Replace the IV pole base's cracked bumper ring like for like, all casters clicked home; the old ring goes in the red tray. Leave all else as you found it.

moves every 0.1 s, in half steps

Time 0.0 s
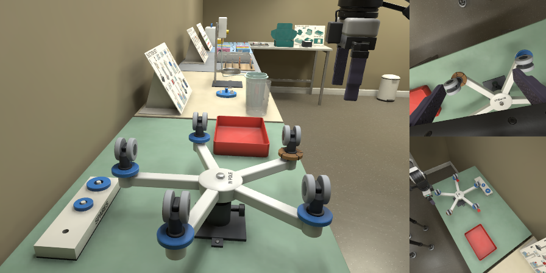C523 R566536396500600500481500402110e574511313

hold
R500494500
R500480500e500482500
R500464500e500464500
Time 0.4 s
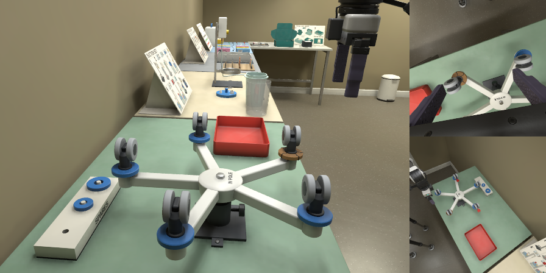C523 R566534396501600500481500402110e574510313

R500450500e500450500
R500446500e500450502
R500448500e500452502
R500458500e500456500
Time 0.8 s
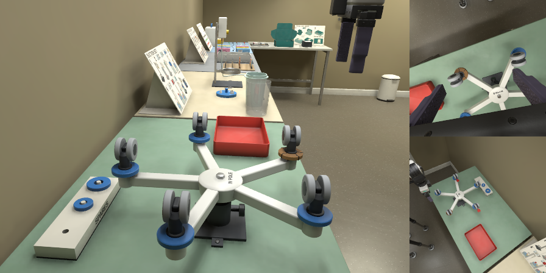C523 R566523396501600500481500402110e574500313

R500476500e499468496
R500492500
hold
hold
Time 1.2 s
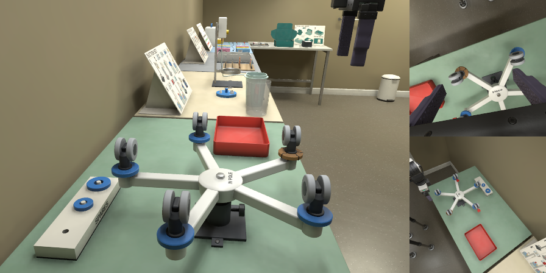C523 R566521396500600500481500402110e574496313

hold
hold
B501500500
B509501500
B523503500
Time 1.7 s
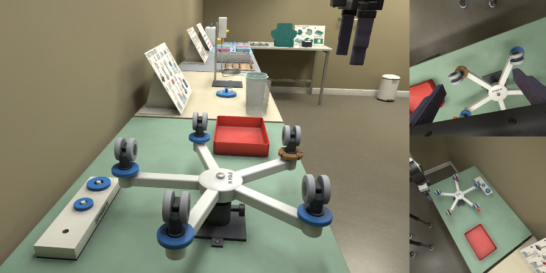C523 R565521396500600500481500402110e573496313

B540505500
B553506500
B560507500
B561508500
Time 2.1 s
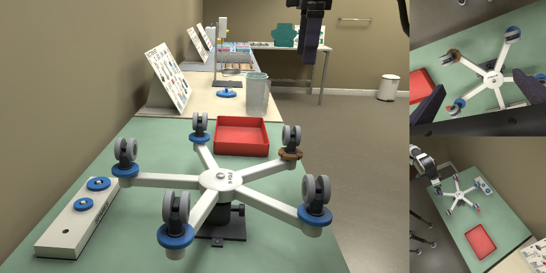C523 R543521398500600500481500402110e555496314

B557507500
B549506500
B536504500
B519502500
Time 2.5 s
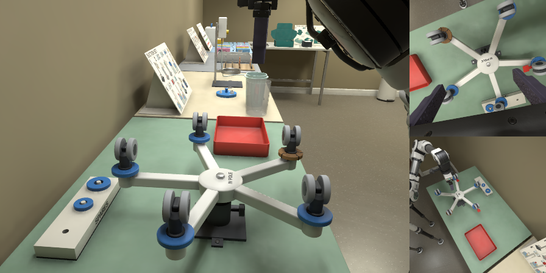C523 R524522399501600500481500402110e534496316

hold
hold
hold
hold
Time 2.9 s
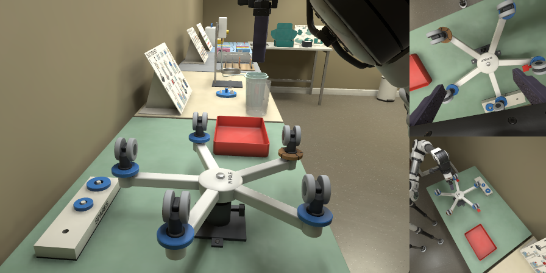C523 R525521399500600500481500402110e533496316

hold
hold
R502500502500498500497
R507510507500486500500
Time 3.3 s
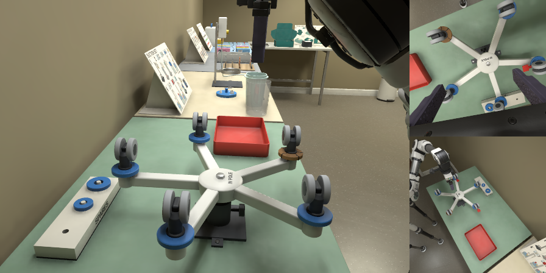C523 R525521399500600500482500402110e533496316

R516518514500472500494
R523524519500462502500e509484503
R523524521500458502490e495498509
R524526523500458500500e494498511
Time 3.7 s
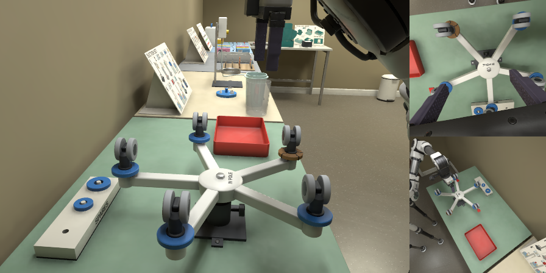C523 R529526403500600500509500400100e534493316

R524526523502460500497e490502514
R524526523502460500500e480512515
R523526521502460500496e476516518
R523526521500458498500e475518520
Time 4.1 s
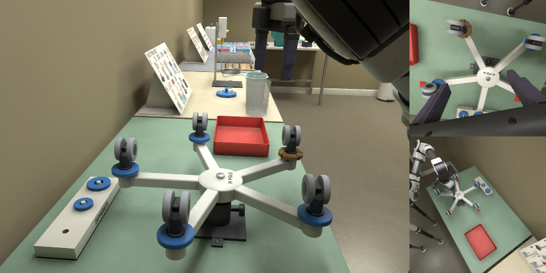C523 R533531407500600500533500405093e531495320

R523526521500458500497e483508519
R525526520500458500500e489502518
R523526521500460500496e487502518
R523526521502460500500e483508523
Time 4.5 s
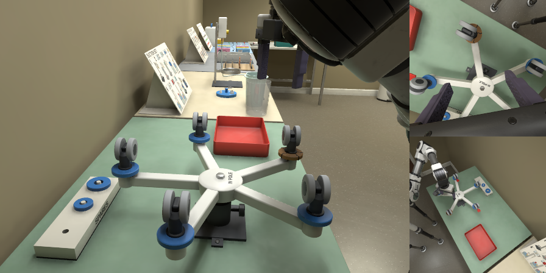C523 R538537411500600500561500421086e528496323

R523526521502460500497e477516524
R523526521502458500500e480514525
R523526521500458500497e476516530
R523526521500458500500e478512530
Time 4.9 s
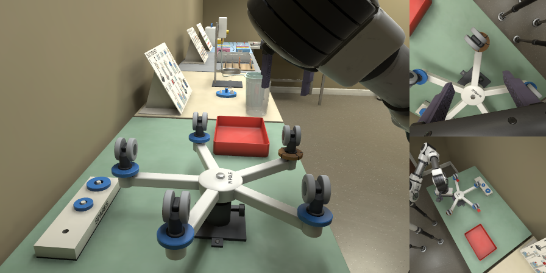C523 R543542416499600500581500441080e523499328

R523526521500460500496e476518530
R523528519502460500500e480518527
R521530519502460500497e478522530
R519532517500458498500e488508524
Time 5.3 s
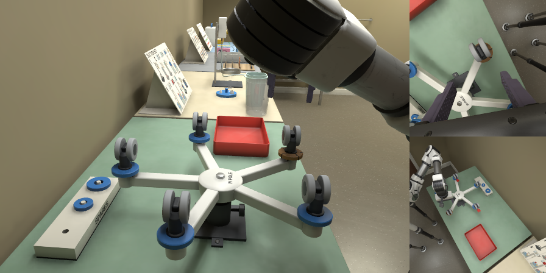C523 R547548420499600500594501466073e519502334

R517532516500458498497e489508522
R512532512500462500500e492504515
R509530509502466500500e490514512
R507520503500480500500e491512507
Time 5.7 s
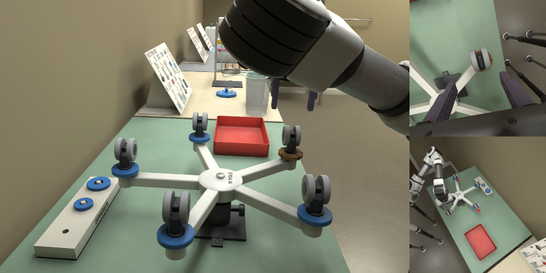C523 R550554422500600500600500491070e517503338

R502508502500492500500
hold
hold
R504520501500500500496
R509542503502500500490
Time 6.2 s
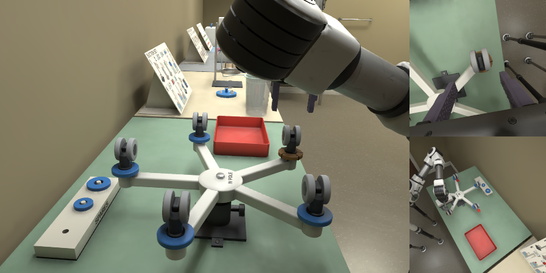C523 R550555422500600500600500493070e516505339

R511562504
R511568504500498500485
R509566503
R504560501500500500497
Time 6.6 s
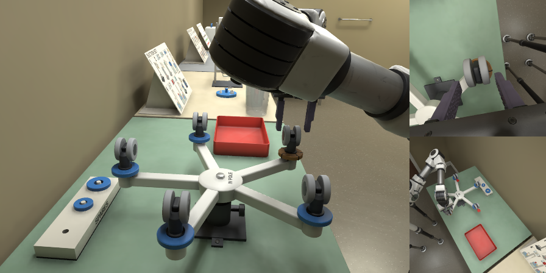C523 R552568423500600500600500494055e514508341

R500552500
R500542498
R500524500
hold
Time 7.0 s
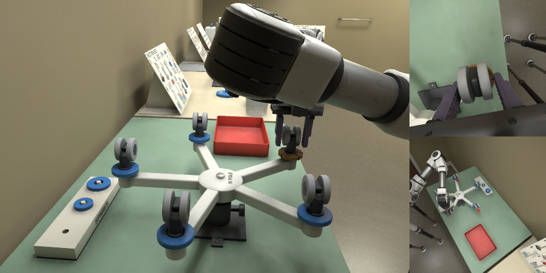C523 R552577423500600500600500493052e513511342

hold
R500500500500500500460
R500500500500500500460
R500500500500500500460
hold
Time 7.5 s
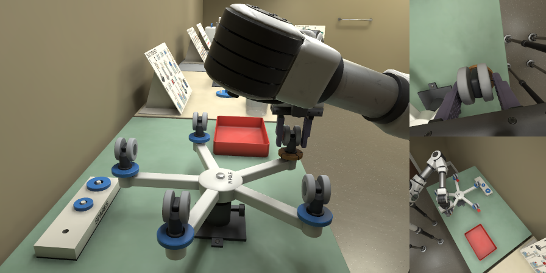C523 R552577423500600500600500493041e513511342

R500500500500500500460
R500500500500500500463
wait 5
R500484500
R500468500
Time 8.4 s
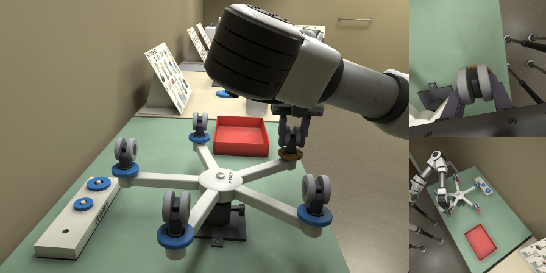C523 R552577423500600500600500493037e513511342

R500452498
R493450497
R470450486
R441452475
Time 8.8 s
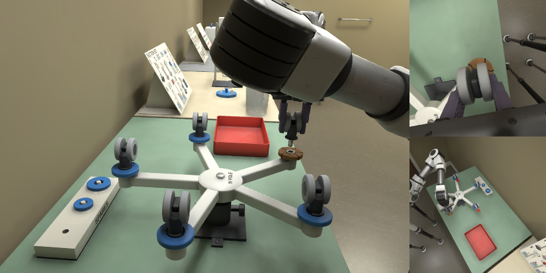C523 R550567422500600500600500493037e515508339

R417462462
R400472457
R392478454
R392480454
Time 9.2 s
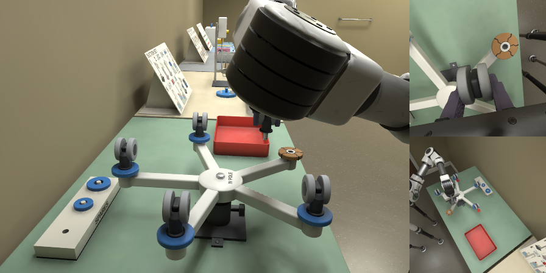C523 R532560414501600500600499493037e519512325

R391480452
R391480452
R391480452e520498471
R392480454e523480476
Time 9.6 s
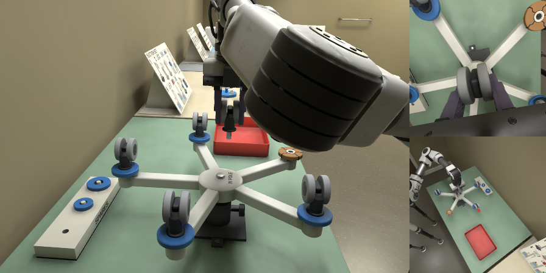C523 R510556404501600500600499493037e523515316

R390480454e518482483
R389480452
R389480452
R392480454
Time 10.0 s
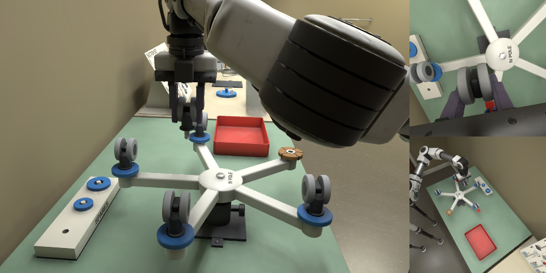C523 R489552394501600500600499493037e525513314

R392482454
R390486454
R390496454
R390504454
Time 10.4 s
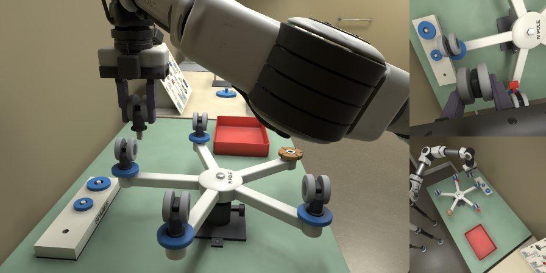C523 R467550385501600500600499493037e522514318

R392518456
R394534458
R403556460
R414574465
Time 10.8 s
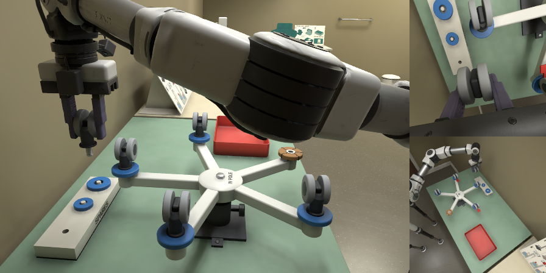C523 R447556376501600500600499493037e517518325

R431590474
R449602482
R466608489
R479602495
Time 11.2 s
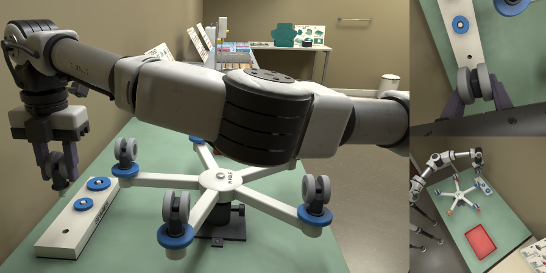C523 R436575371501600500600499493037e514527328

R490580500
R496554501500500502500
R498528500
hold
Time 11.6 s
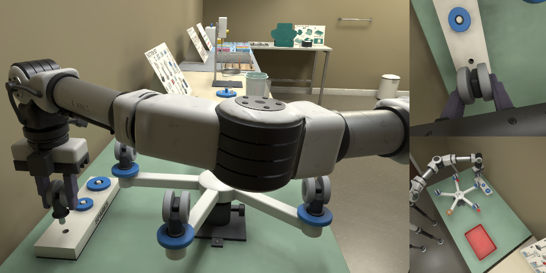C523 R434587371500600500600500493037e514533328

hold
hold
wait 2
R496508513
R491516524
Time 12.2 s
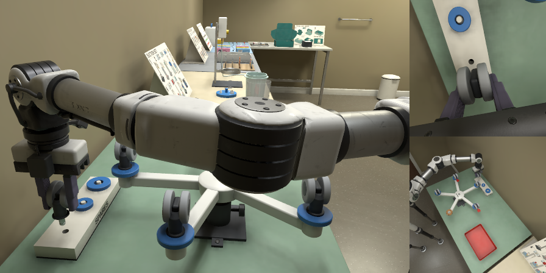C523 R434588371500600500600500493037e513534328

R488526530
R488530524
R492532515
R497530507
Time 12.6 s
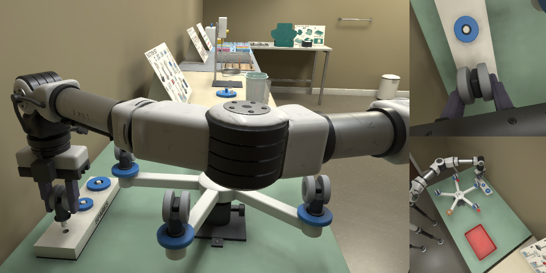C523 R432594376500600500600500493037e511536333

R498530502
R500530502
R500530500
R500526500
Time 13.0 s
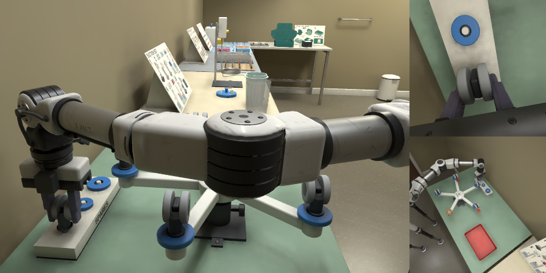C523 R432600377500600500600500493037e511539334

R500516500
hold
hold
R500500500500500500517
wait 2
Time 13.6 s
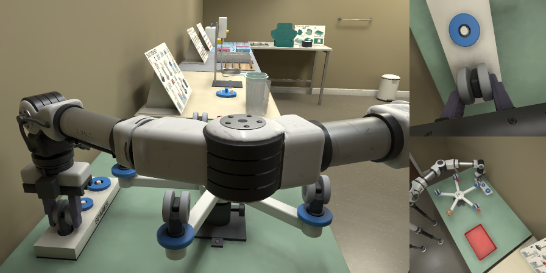C523 R432602377500600500600500493037e511540334

hold
hold
hold
R500496500
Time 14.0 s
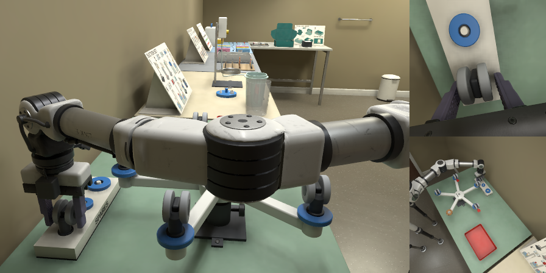C523 R432602377500600500600500493054e511540334

R500480500
R500456500
R500428500
R502408500500500500503
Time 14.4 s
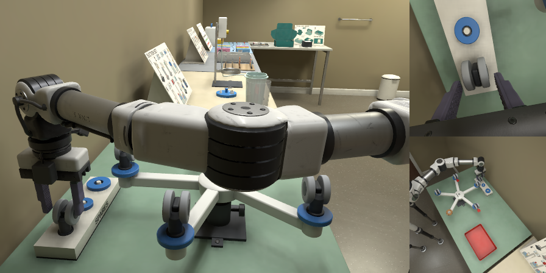C523 R432592377500600500600500493054e511537334

R509392503
R517386505500500500504
R536388513
R553394518500500498506
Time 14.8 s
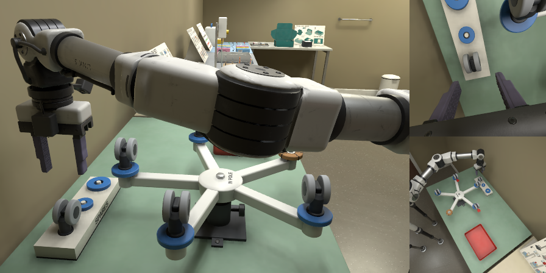C523 R437570378499600500600501493060e513525332

R575412527
R590432533e524470460
R605456538e525484454
R612472542500500500504
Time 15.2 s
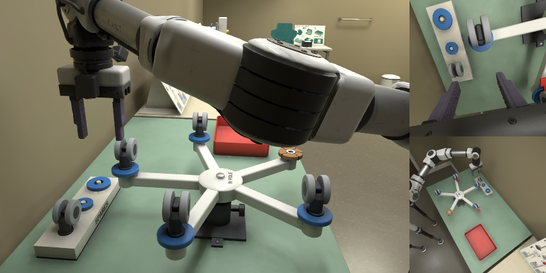C523 R452558384500600500600500493060e517518325

R614490543
R616502543
R616512543
R616518543502500498503
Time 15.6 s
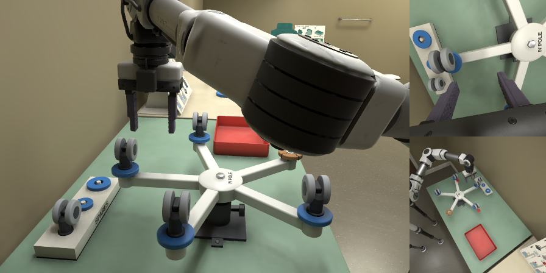C523 R478557393499600500600501493067e522517317

R616522543
R616522545
R616522545
R614522543500500498504
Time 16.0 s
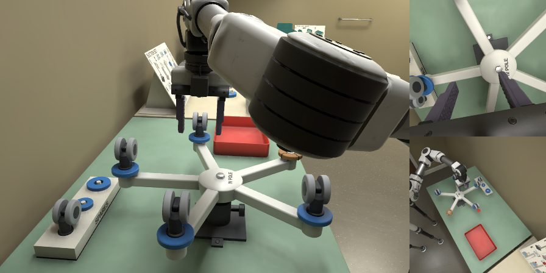C523 R500561402499600500600501493071e523516315

R616522543
R616522545
R616522545502500498500
R614522543502500498503
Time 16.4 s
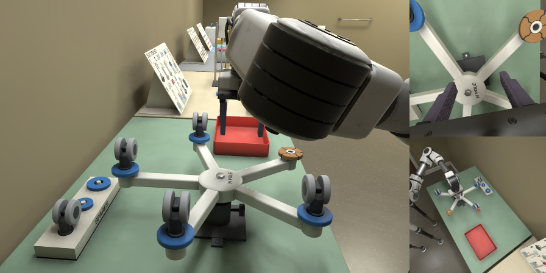C523 R523565410499600499600501493074e521514320

R616522543
R614522543
R608526542
R597532538
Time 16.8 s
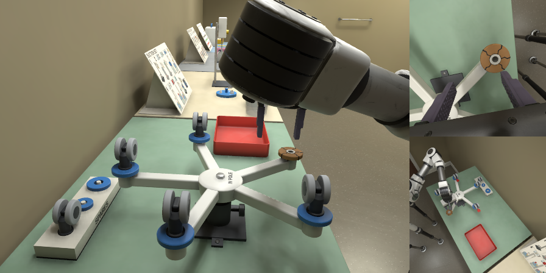C523 R545570418499600500600501493074e517510331

R569536526
R539534514502500498503
R515522506
hold
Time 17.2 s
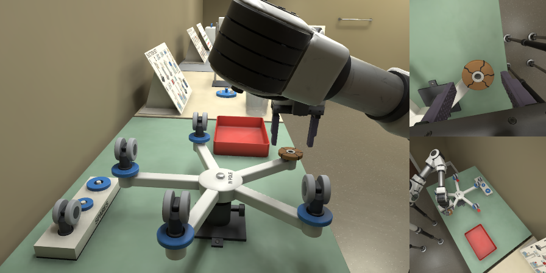C523 R552576421500600500600500493076e514509339

hold
hold
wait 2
R500514500500500500496
R500528500500500500493
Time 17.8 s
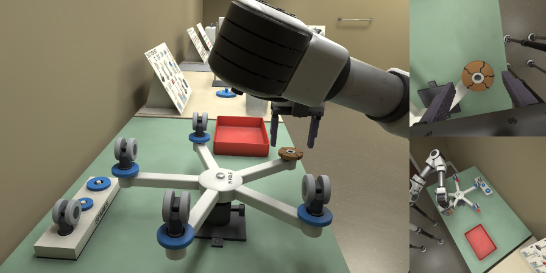C523 R552577421500600500600500493075e514510339

R500534500
R500528500
R502518500
hold
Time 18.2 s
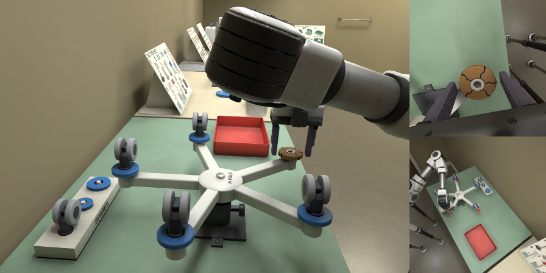C523 R553582421500600500600500493070e513512340

hold
R498498500500500500460
R498500500500500500460
R500500500500500500460
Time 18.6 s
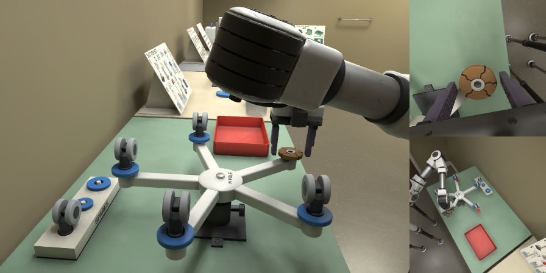C523 R552582421500600500600500493070e513512340

hold
hold
R500500500500500500460
R498500500500500500490
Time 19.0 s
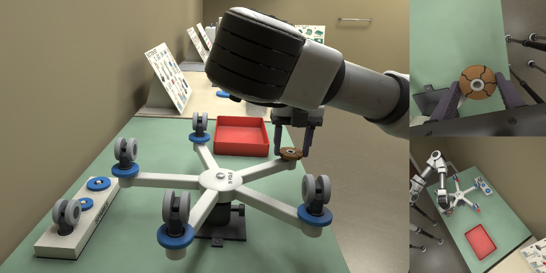C523 R552582421500600500600500493057e513512340

R500500500500500500490
R500500500500500500490
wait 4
R500486500e502500502
R499472504e502494500
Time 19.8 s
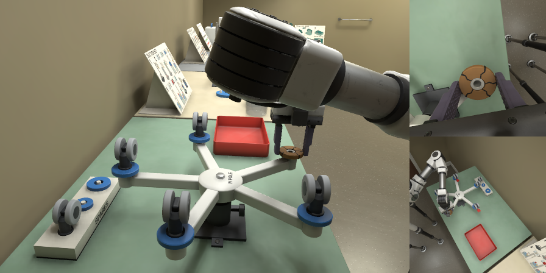C523 R552581421500600500600500493057e513512340

R495464519e500488514
R490466538e498486537
R482486569e488492567
R474506595e484502594
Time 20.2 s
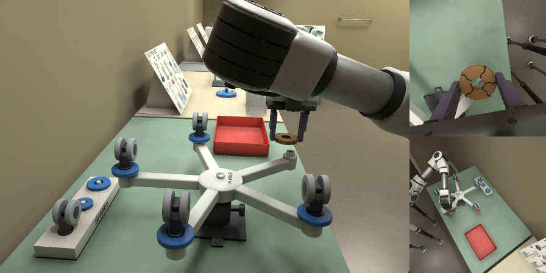C523 R550576431500600500600500493057e512510347

R471520612e484510608
R471526614e490514607
R471526614e494522604
R471526614
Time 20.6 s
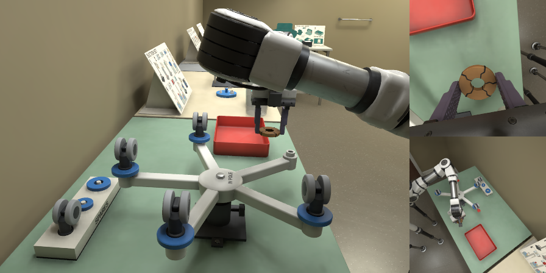C523 R544581453500600499600500493057e510513368

R469528614
R469530614
R469530614
R471532614
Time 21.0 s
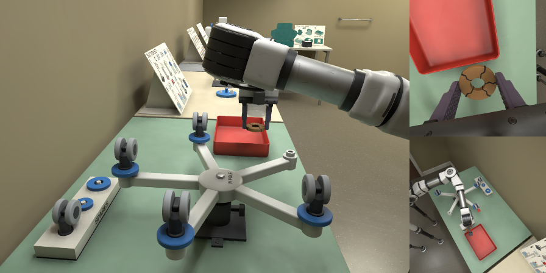C523 R538587476501600499600499493057e512518388

R471538612
R472548606
R474564595
R480576580
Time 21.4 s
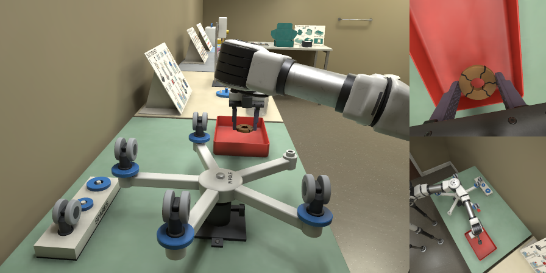C523 R533597496500600499600500493057e517526406

R486576551
R492566526
R495552509
R498538502
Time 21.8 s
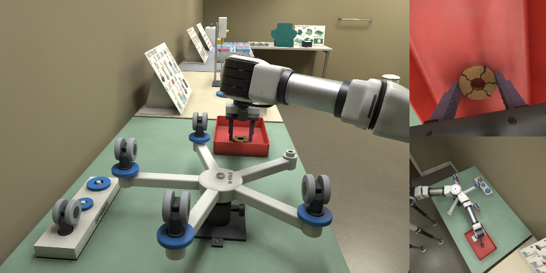C523 R531609501500600500600500493057e521534413

R498520500
R500508500
hold
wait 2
R500500500500498500517
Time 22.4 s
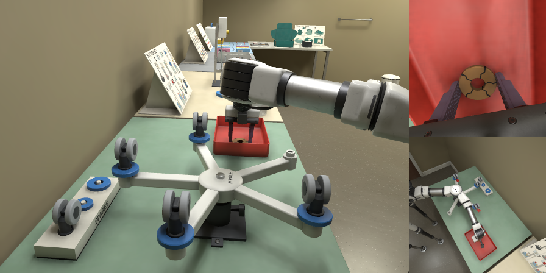C523 R531611501500600500600500493057e521535413

hold
R500500500500500500500
hold
hold
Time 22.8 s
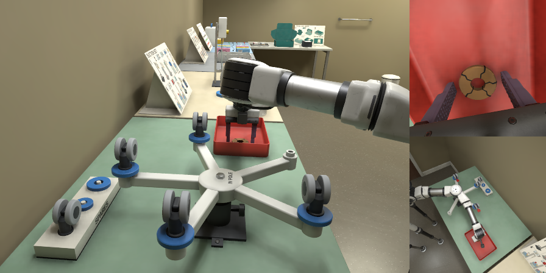C523 R531611501500600500600500493074e521535413

hold
R500490500
R500470500
R500442498
R497414494500498500500
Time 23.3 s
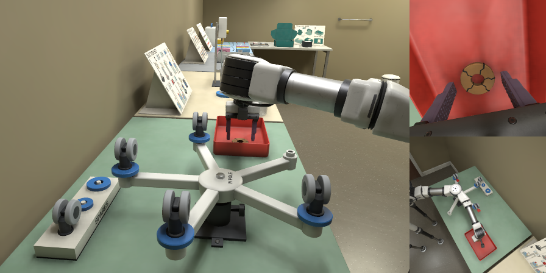C523 R531606501500600500600500493074e520533412

R491396491
R484386486500498500500
R474388478498498500500
R463392469498496500500
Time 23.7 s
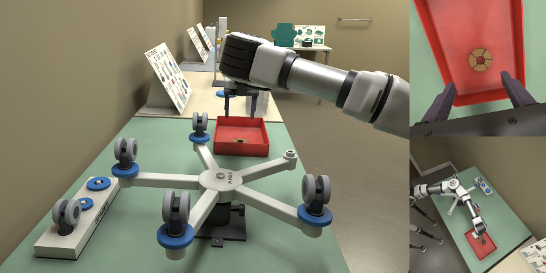C523 R528584498500600500600500495074e520521408

R453402461
R442412450500496500500
R432426442
R425438435
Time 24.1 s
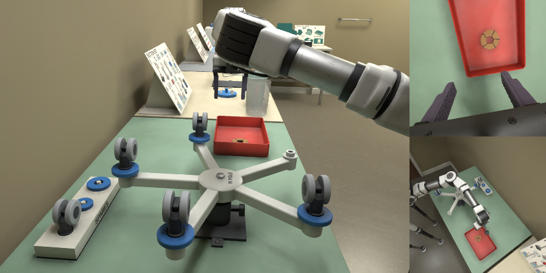C523 R517566489500600501600500497074e517513399

R418454430500498500500
R414466426500496500500
R410480425
R410488425498496500500
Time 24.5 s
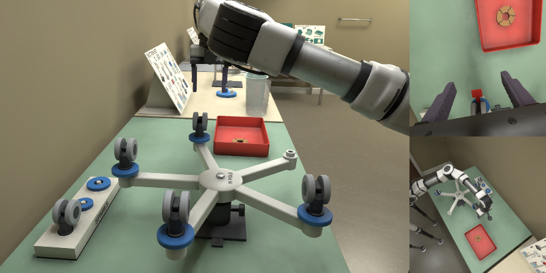C523 R500558474500600501600500499074e514510385

R409496423
R409498423
R407500421500498500500
R409500423500496500500
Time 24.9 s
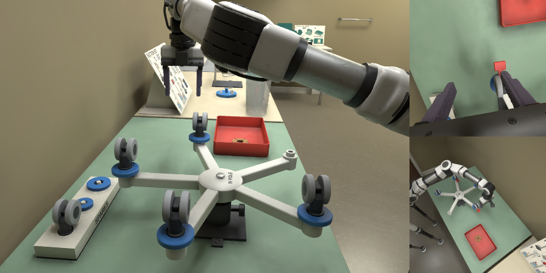C523 R482557459500600500600500501074e511510374

R409502423500496500503
R409504423
R409510423500498500500
R410516425498496500500
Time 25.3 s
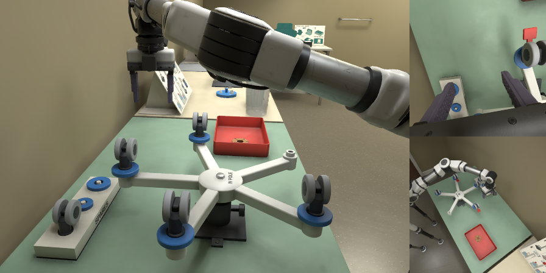C523 R464558444500600501600500503077e510512367

R412526427
R414536428500496500500
R418550430
R425564435500496502500
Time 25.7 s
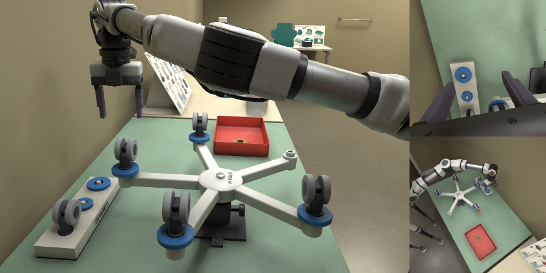C523 R447565429501600500600499505077e508517364

R437580447
R447594458
R461602470500498500500
R475604480500496500500
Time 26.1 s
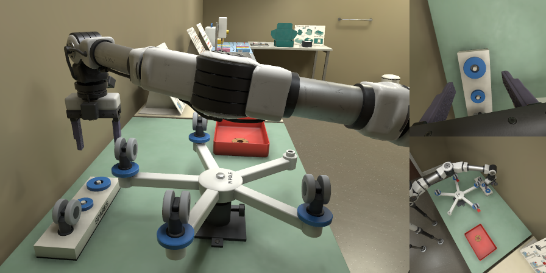C523 R436583420500600500600500507077e507527364

R486590488
R493566495
R498538498
R500516500
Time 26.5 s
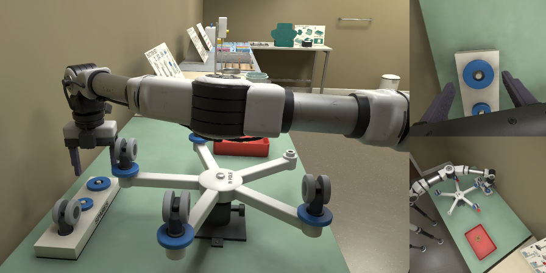C523 R434597418501600500600499508077e506534364

hold
hold
hold
hold
R502514500500500500496
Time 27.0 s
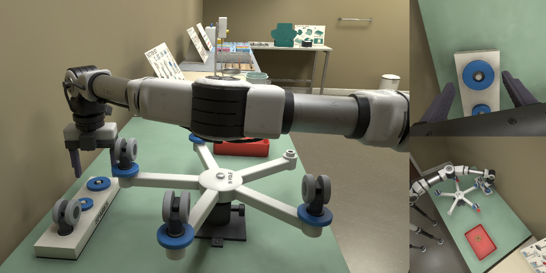C523 R434598418500600500600500508077e506535364

R502528500500500500493
R502536500
R500530500
R500520500
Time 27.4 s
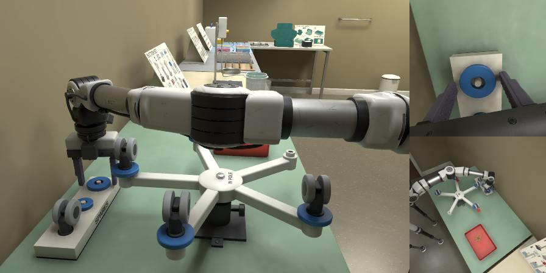C523 R434604418500600500600500508070e506538363

hold
hold
R500498500500500500460
R500498500500500500460
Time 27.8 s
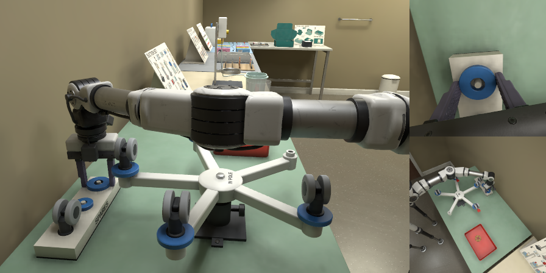C523 R434604418500600500600500508057e506538363

R500500500500500500460
R500500500500500500490
R500500500500500500490
R500500500500500500490
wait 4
R500484500
R500466500
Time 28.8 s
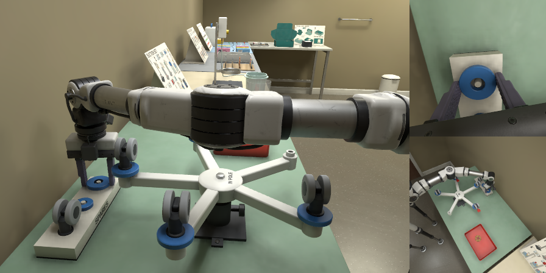C523 R434603418500600500600500508056e506538363

R500440500
R502424500
R502404500500502500500
R506392501500504500500
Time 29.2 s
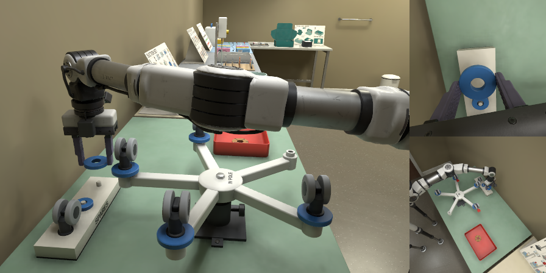C523 R435587418500600500600500507056e506531363

R514386500
R524386500500504500500
R538392500
R553398500498504500500
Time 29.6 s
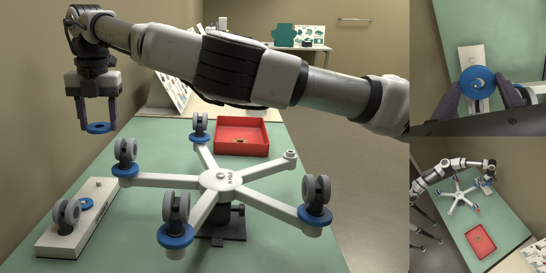C523 R440564418500600500600500505056e508519360

R573414501
R587430503500502498500
R604452502502502498500
R612472503500504498500
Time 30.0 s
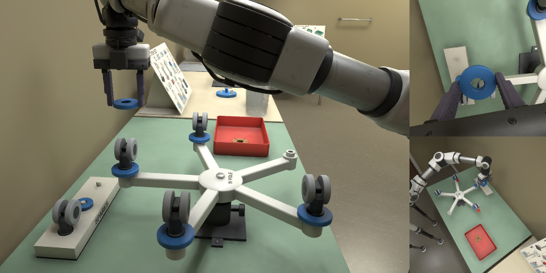C523 R458552419499600500600501503056e512509350

R616492502500504498500
R616506504500504498500
R616518502
R616524502500502498500
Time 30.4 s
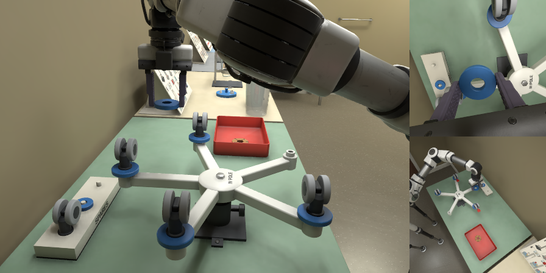C523 R481553419499600500600501501056e516506338

R616530504502502498500
R616532504502504498500
R614532505
R614530503500504498500e500518484
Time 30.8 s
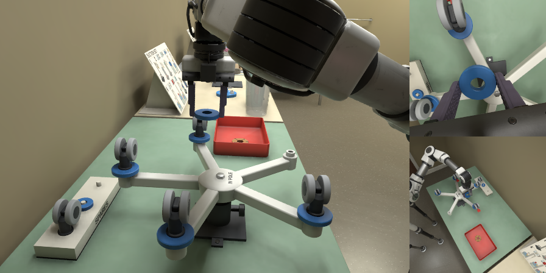C523 R504559420499600500600501499056e519505331

R614532503e491534491
R614532505500504498500e490528498
R614532505
R616530504502504498500
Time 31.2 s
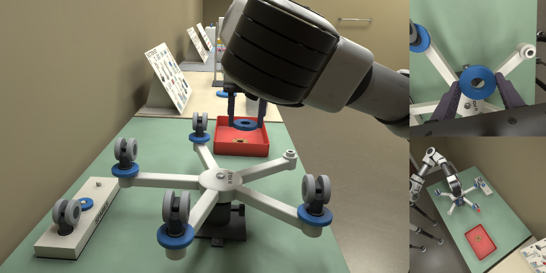C523 R526565420499600499600501496056e518509331

R616532504
R612532503500504498500
R602540503
R583546503
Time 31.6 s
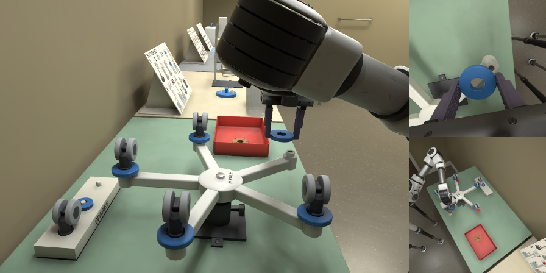C523 R548572421499600499600501494056e516507336

R553546502502502498500
R523538503
R504524501
hold
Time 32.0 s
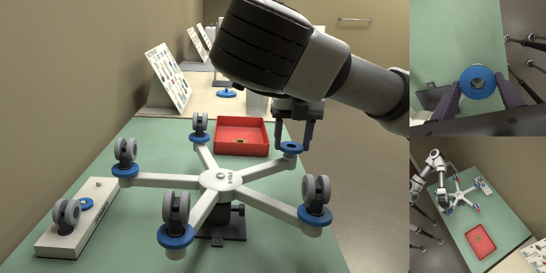C523 R552579421500600500600500493056e515508340

hold
hold
R500504498
R500506498
R500506498
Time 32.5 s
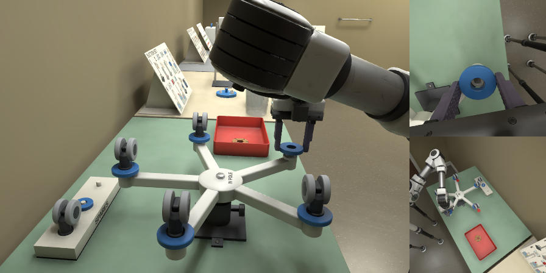C523 R552579421500600500600500493056e514509340

R500504500
R502504500
R502502502
R500500502
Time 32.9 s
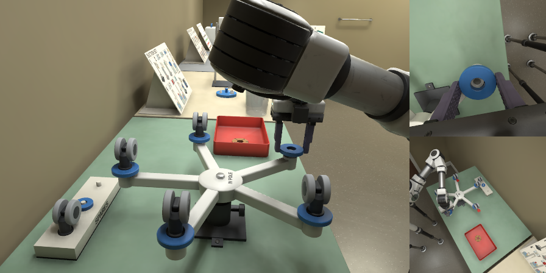C523 R552580421500600500600500493056e514509340

R498500502
hold
R498502500
hold
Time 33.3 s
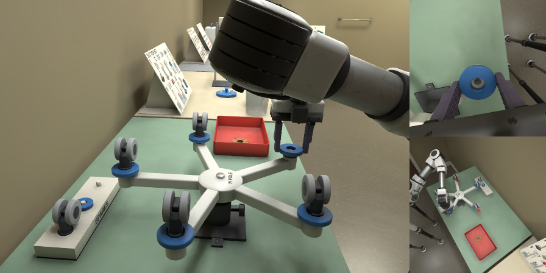C523 R552580421500600500600500493056e514509340

R500504500
R502502500
hold
hold
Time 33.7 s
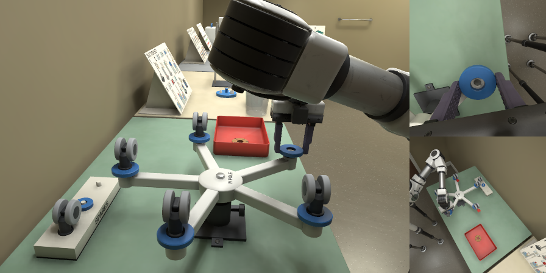C523 R552581421500600500600500493056e514509340

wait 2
R500504500
R500508500
R500510500
R500508500500500500516
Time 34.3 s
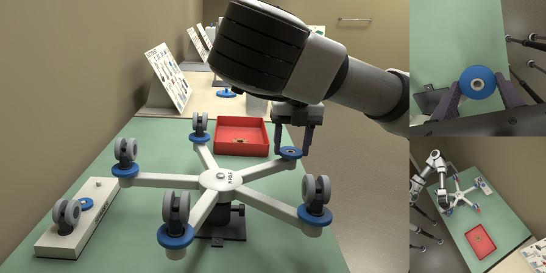C523 R552582421500600500600500493056e514510341

hold
hold
hold
hold
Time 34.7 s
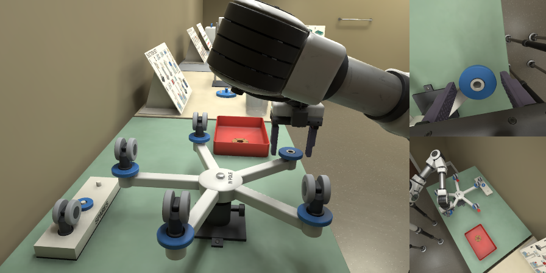C523 R552582421500600500600500493072e514510341

hold
R500498500
R500480500
R494460499
R474440490
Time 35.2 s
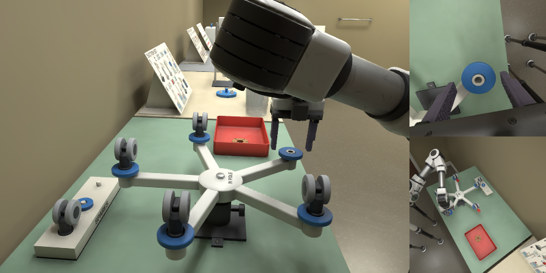C523 R552577421500600500600500493072e515508340

R450432479
R423438471
R406454466500500500497
R395470462
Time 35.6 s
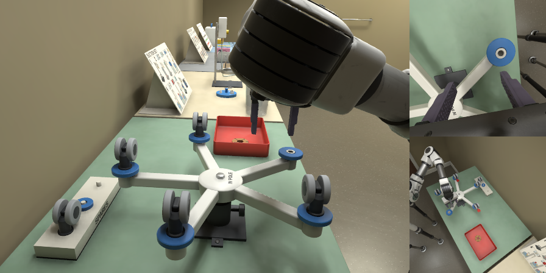C523 R536566415501600501600499493072e519508328

R391476460
R390480458498500502500
R390480458
R391482460
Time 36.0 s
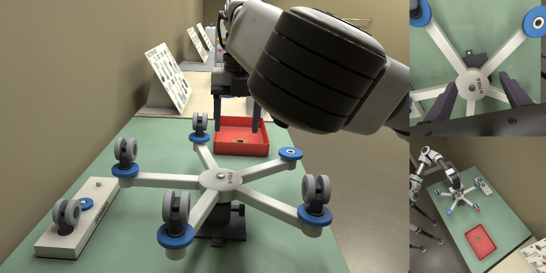C523 R514562407500600500600500493069e523512318

R389480460
R389480460
R391480460
R391482460
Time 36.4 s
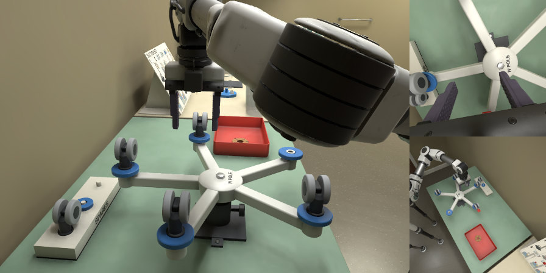C523 R495558400501600500600499493069e524514316

R391480460500500502497
R389482460
R389484460
R389490462
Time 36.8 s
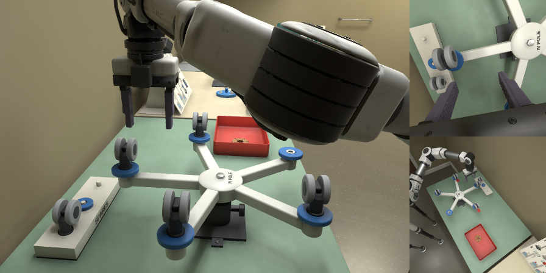C523 R473554392501600501600500493066e522514318

R389496460
R389508460
R391520462
R398538465
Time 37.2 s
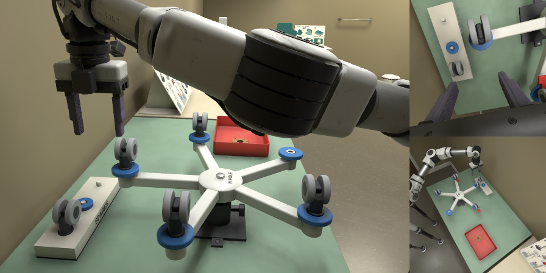C523 R449556382501600501600499493066e518516325

R404556468
R419578474
R436594479
R456602489
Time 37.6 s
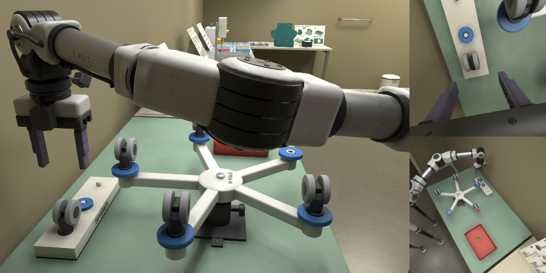C523 R434572377501600501600499493066e513524333

R473598494498500502497
R488580500
R494554501
R498526500
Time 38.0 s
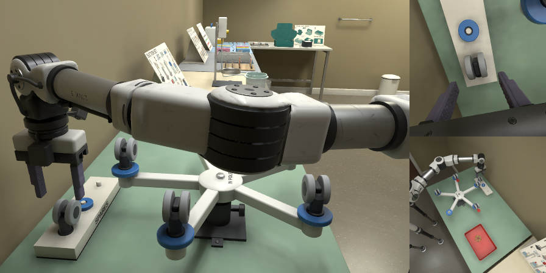C523 R432586376500600500600500493063e511531334

R500510500
hold
hold
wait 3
R500512502500500500497
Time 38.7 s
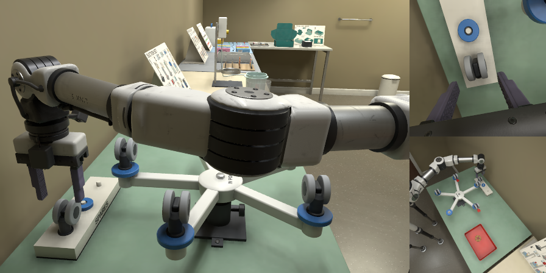C523 R432587376500600500600500493063e511532334

R500528502500502500500
R500542500
R500546500
R500546500500500500494
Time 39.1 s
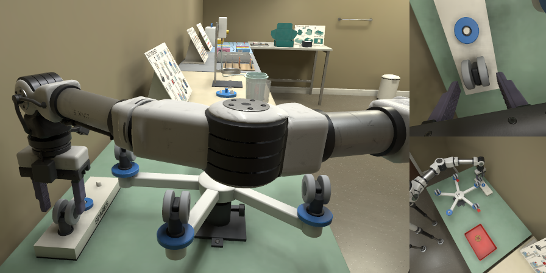C523 R432595377500600500600500492054e511535334

R500544500500500500492
R500538500
R498530500
R500518500
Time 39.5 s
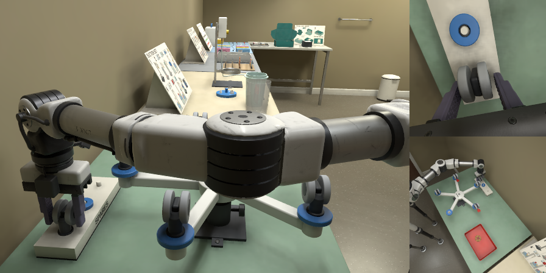C523 R432602377500600500600500492052e511539334

hold
hold
R500500500500500500460
R500500502500500500460
R500500502500500500460
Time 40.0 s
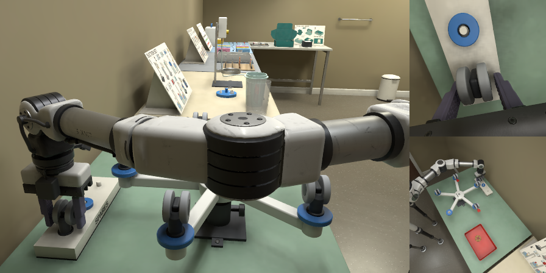C523 R432602377500600500600500492050e511540334

R500500500500500500460
R500500500500500500463
hold
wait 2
R500482500
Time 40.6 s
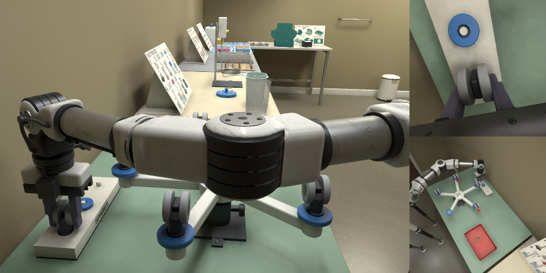C523 R432602377500600500600500492037e511540334

R500464500
R500446500
R500438500
R500418500
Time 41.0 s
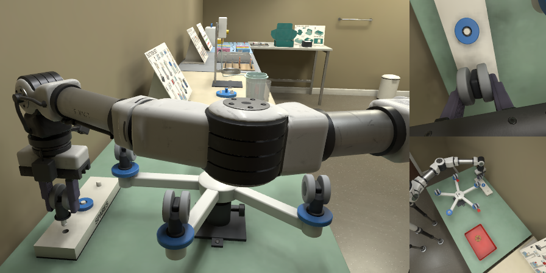C523 R432591377500600500600500492037e511535334

R504400501
R513388504
R521386507
R534390511e511452492
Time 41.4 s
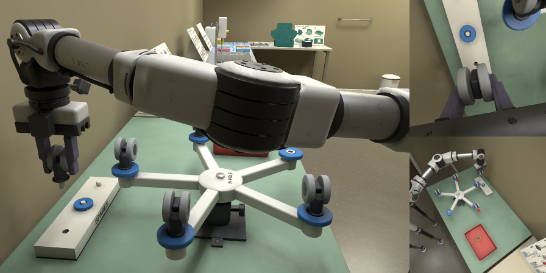C523 R435570378499600500600501492037e512525334

R547394517
R562406525
R575418529
R590436535
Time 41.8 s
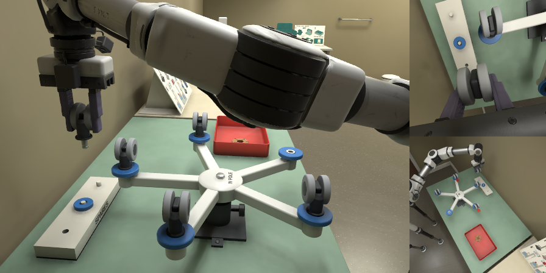C523 R448551383499600500600501492037e516516329

R601454537
R607472540
R610486542
R612500544
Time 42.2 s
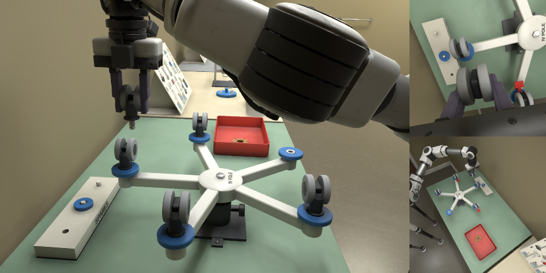C523 R469546391499600500600501492037e521511322

R612508544
R610514544
R610516542
R610518542
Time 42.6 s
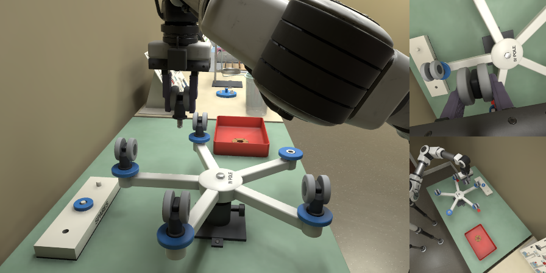C523 R488548398499600499600501492037e524510318

R612518542502498498500
R612518544
R612516544
R612518544
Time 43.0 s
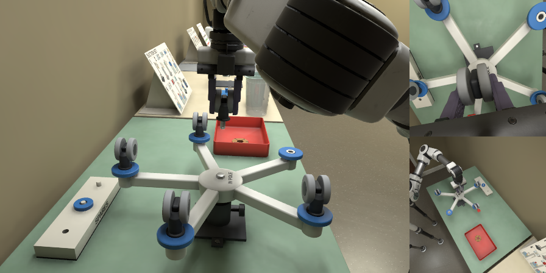C523 R512552407499600500600501493037e525508318

R610518544
R610518544
R610518544e481486545
R612522544e465512560
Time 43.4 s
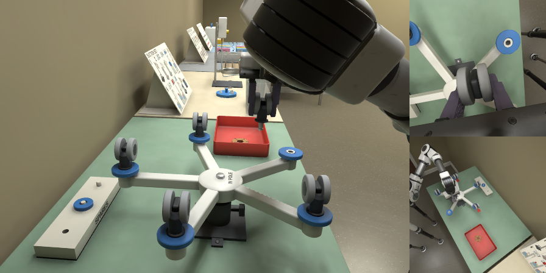C523 R534555415499600500600501493037e522504325

R608530542e462514569
R593546536e470508565
R571558528e471518559
R543556518e468546543
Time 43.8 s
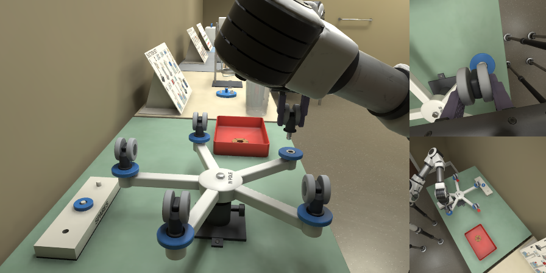C523 R551565422499600500600500493037e516506338

R520546509e477544524
R505526503e489524506
hold
hold
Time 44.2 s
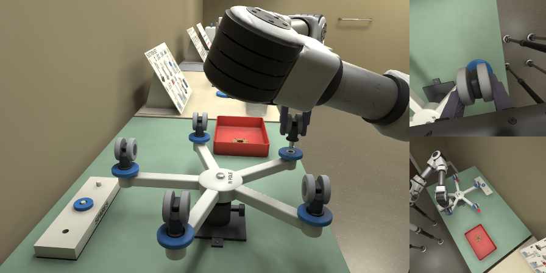C523 R552569423500600500600500493037e513512341

R500500500
hold
R500502500
R500506500
R500510500
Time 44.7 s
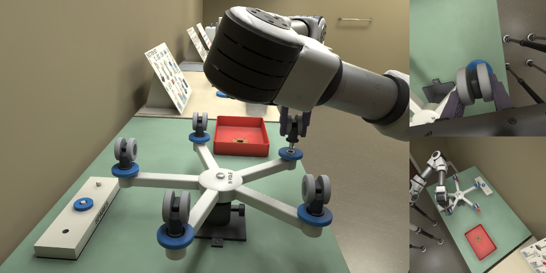C523 R552570423500600500600500493037e513512342

R500514500
R500518500
R500522500
R500522500
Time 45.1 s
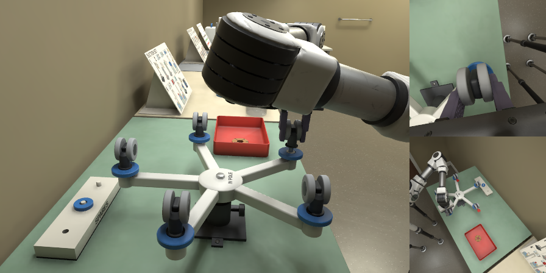C523 R552574423500600500600500493037e512513342

R500524500
R500522500
R500520500
R500516500
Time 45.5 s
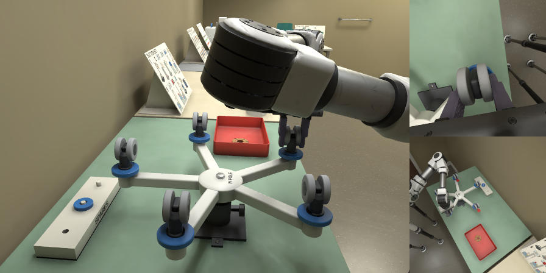C523 R552577423500600500600500493037e512515342

R500522500
hold
R500522498
R500518500
R500510498
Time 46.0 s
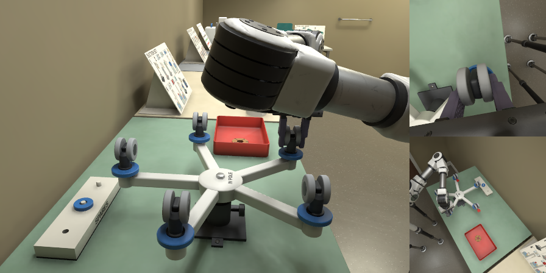C523 R552577423500600500600500493037e512515342

R500504500
R500498500
R500494500
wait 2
R500496500
R500500500500500500519
hold
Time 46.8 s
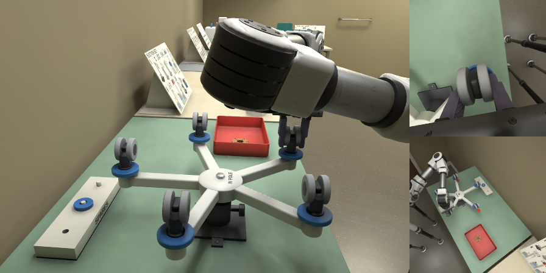C523 R552577423500600500600500493037e512515342

hold
hold
hold
hold
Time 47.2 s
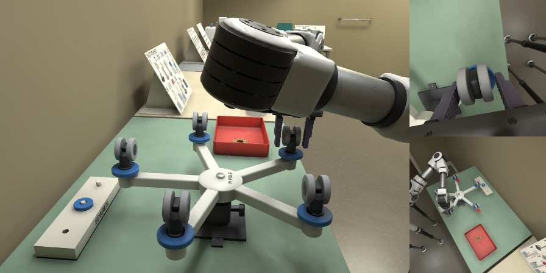C523 R552577423500600500600500493056e512515342

R500498498500500500507
R500482498
R500462500500500500514
R500434502
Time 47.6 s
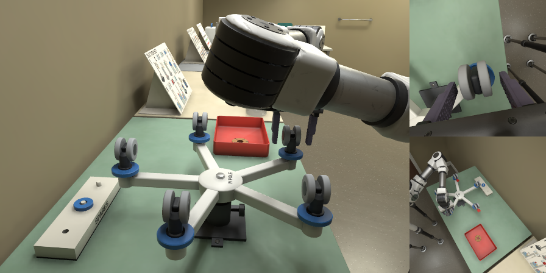C523 R552574423500600500600500493076e512513341

R502412502500500500515
R505396507
R509394517500500500514
R515402530
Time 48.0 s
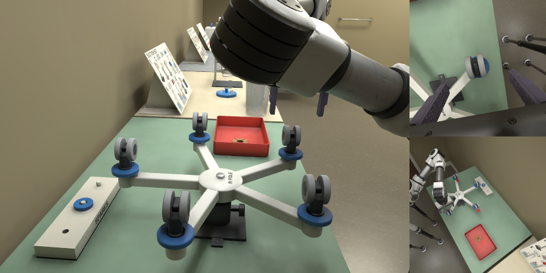C523 R553555424500600501600500493105e515505343

R518414536498500500505
R517436532
R512456523
R506478511
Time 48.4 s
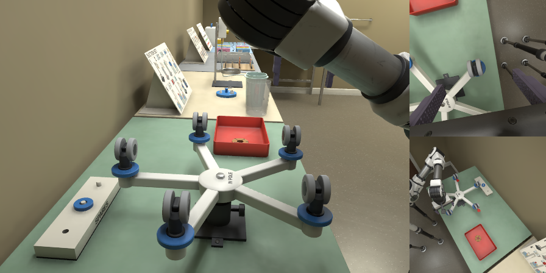C523 R556541430500600500600500493110e517497350

hold
hold
hold
hold
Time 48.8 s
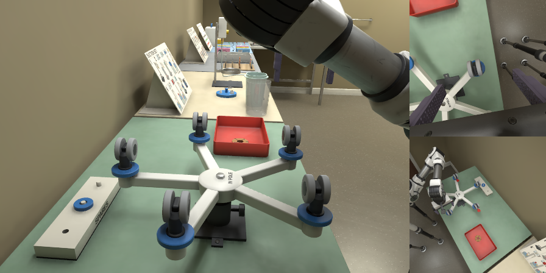C523 R556540431500600500600500493110e518496351

hold
hold
hold
hold
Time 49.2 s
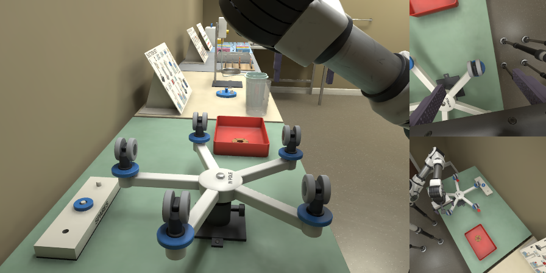C523 R556540431500600500600500493110e518496351

done
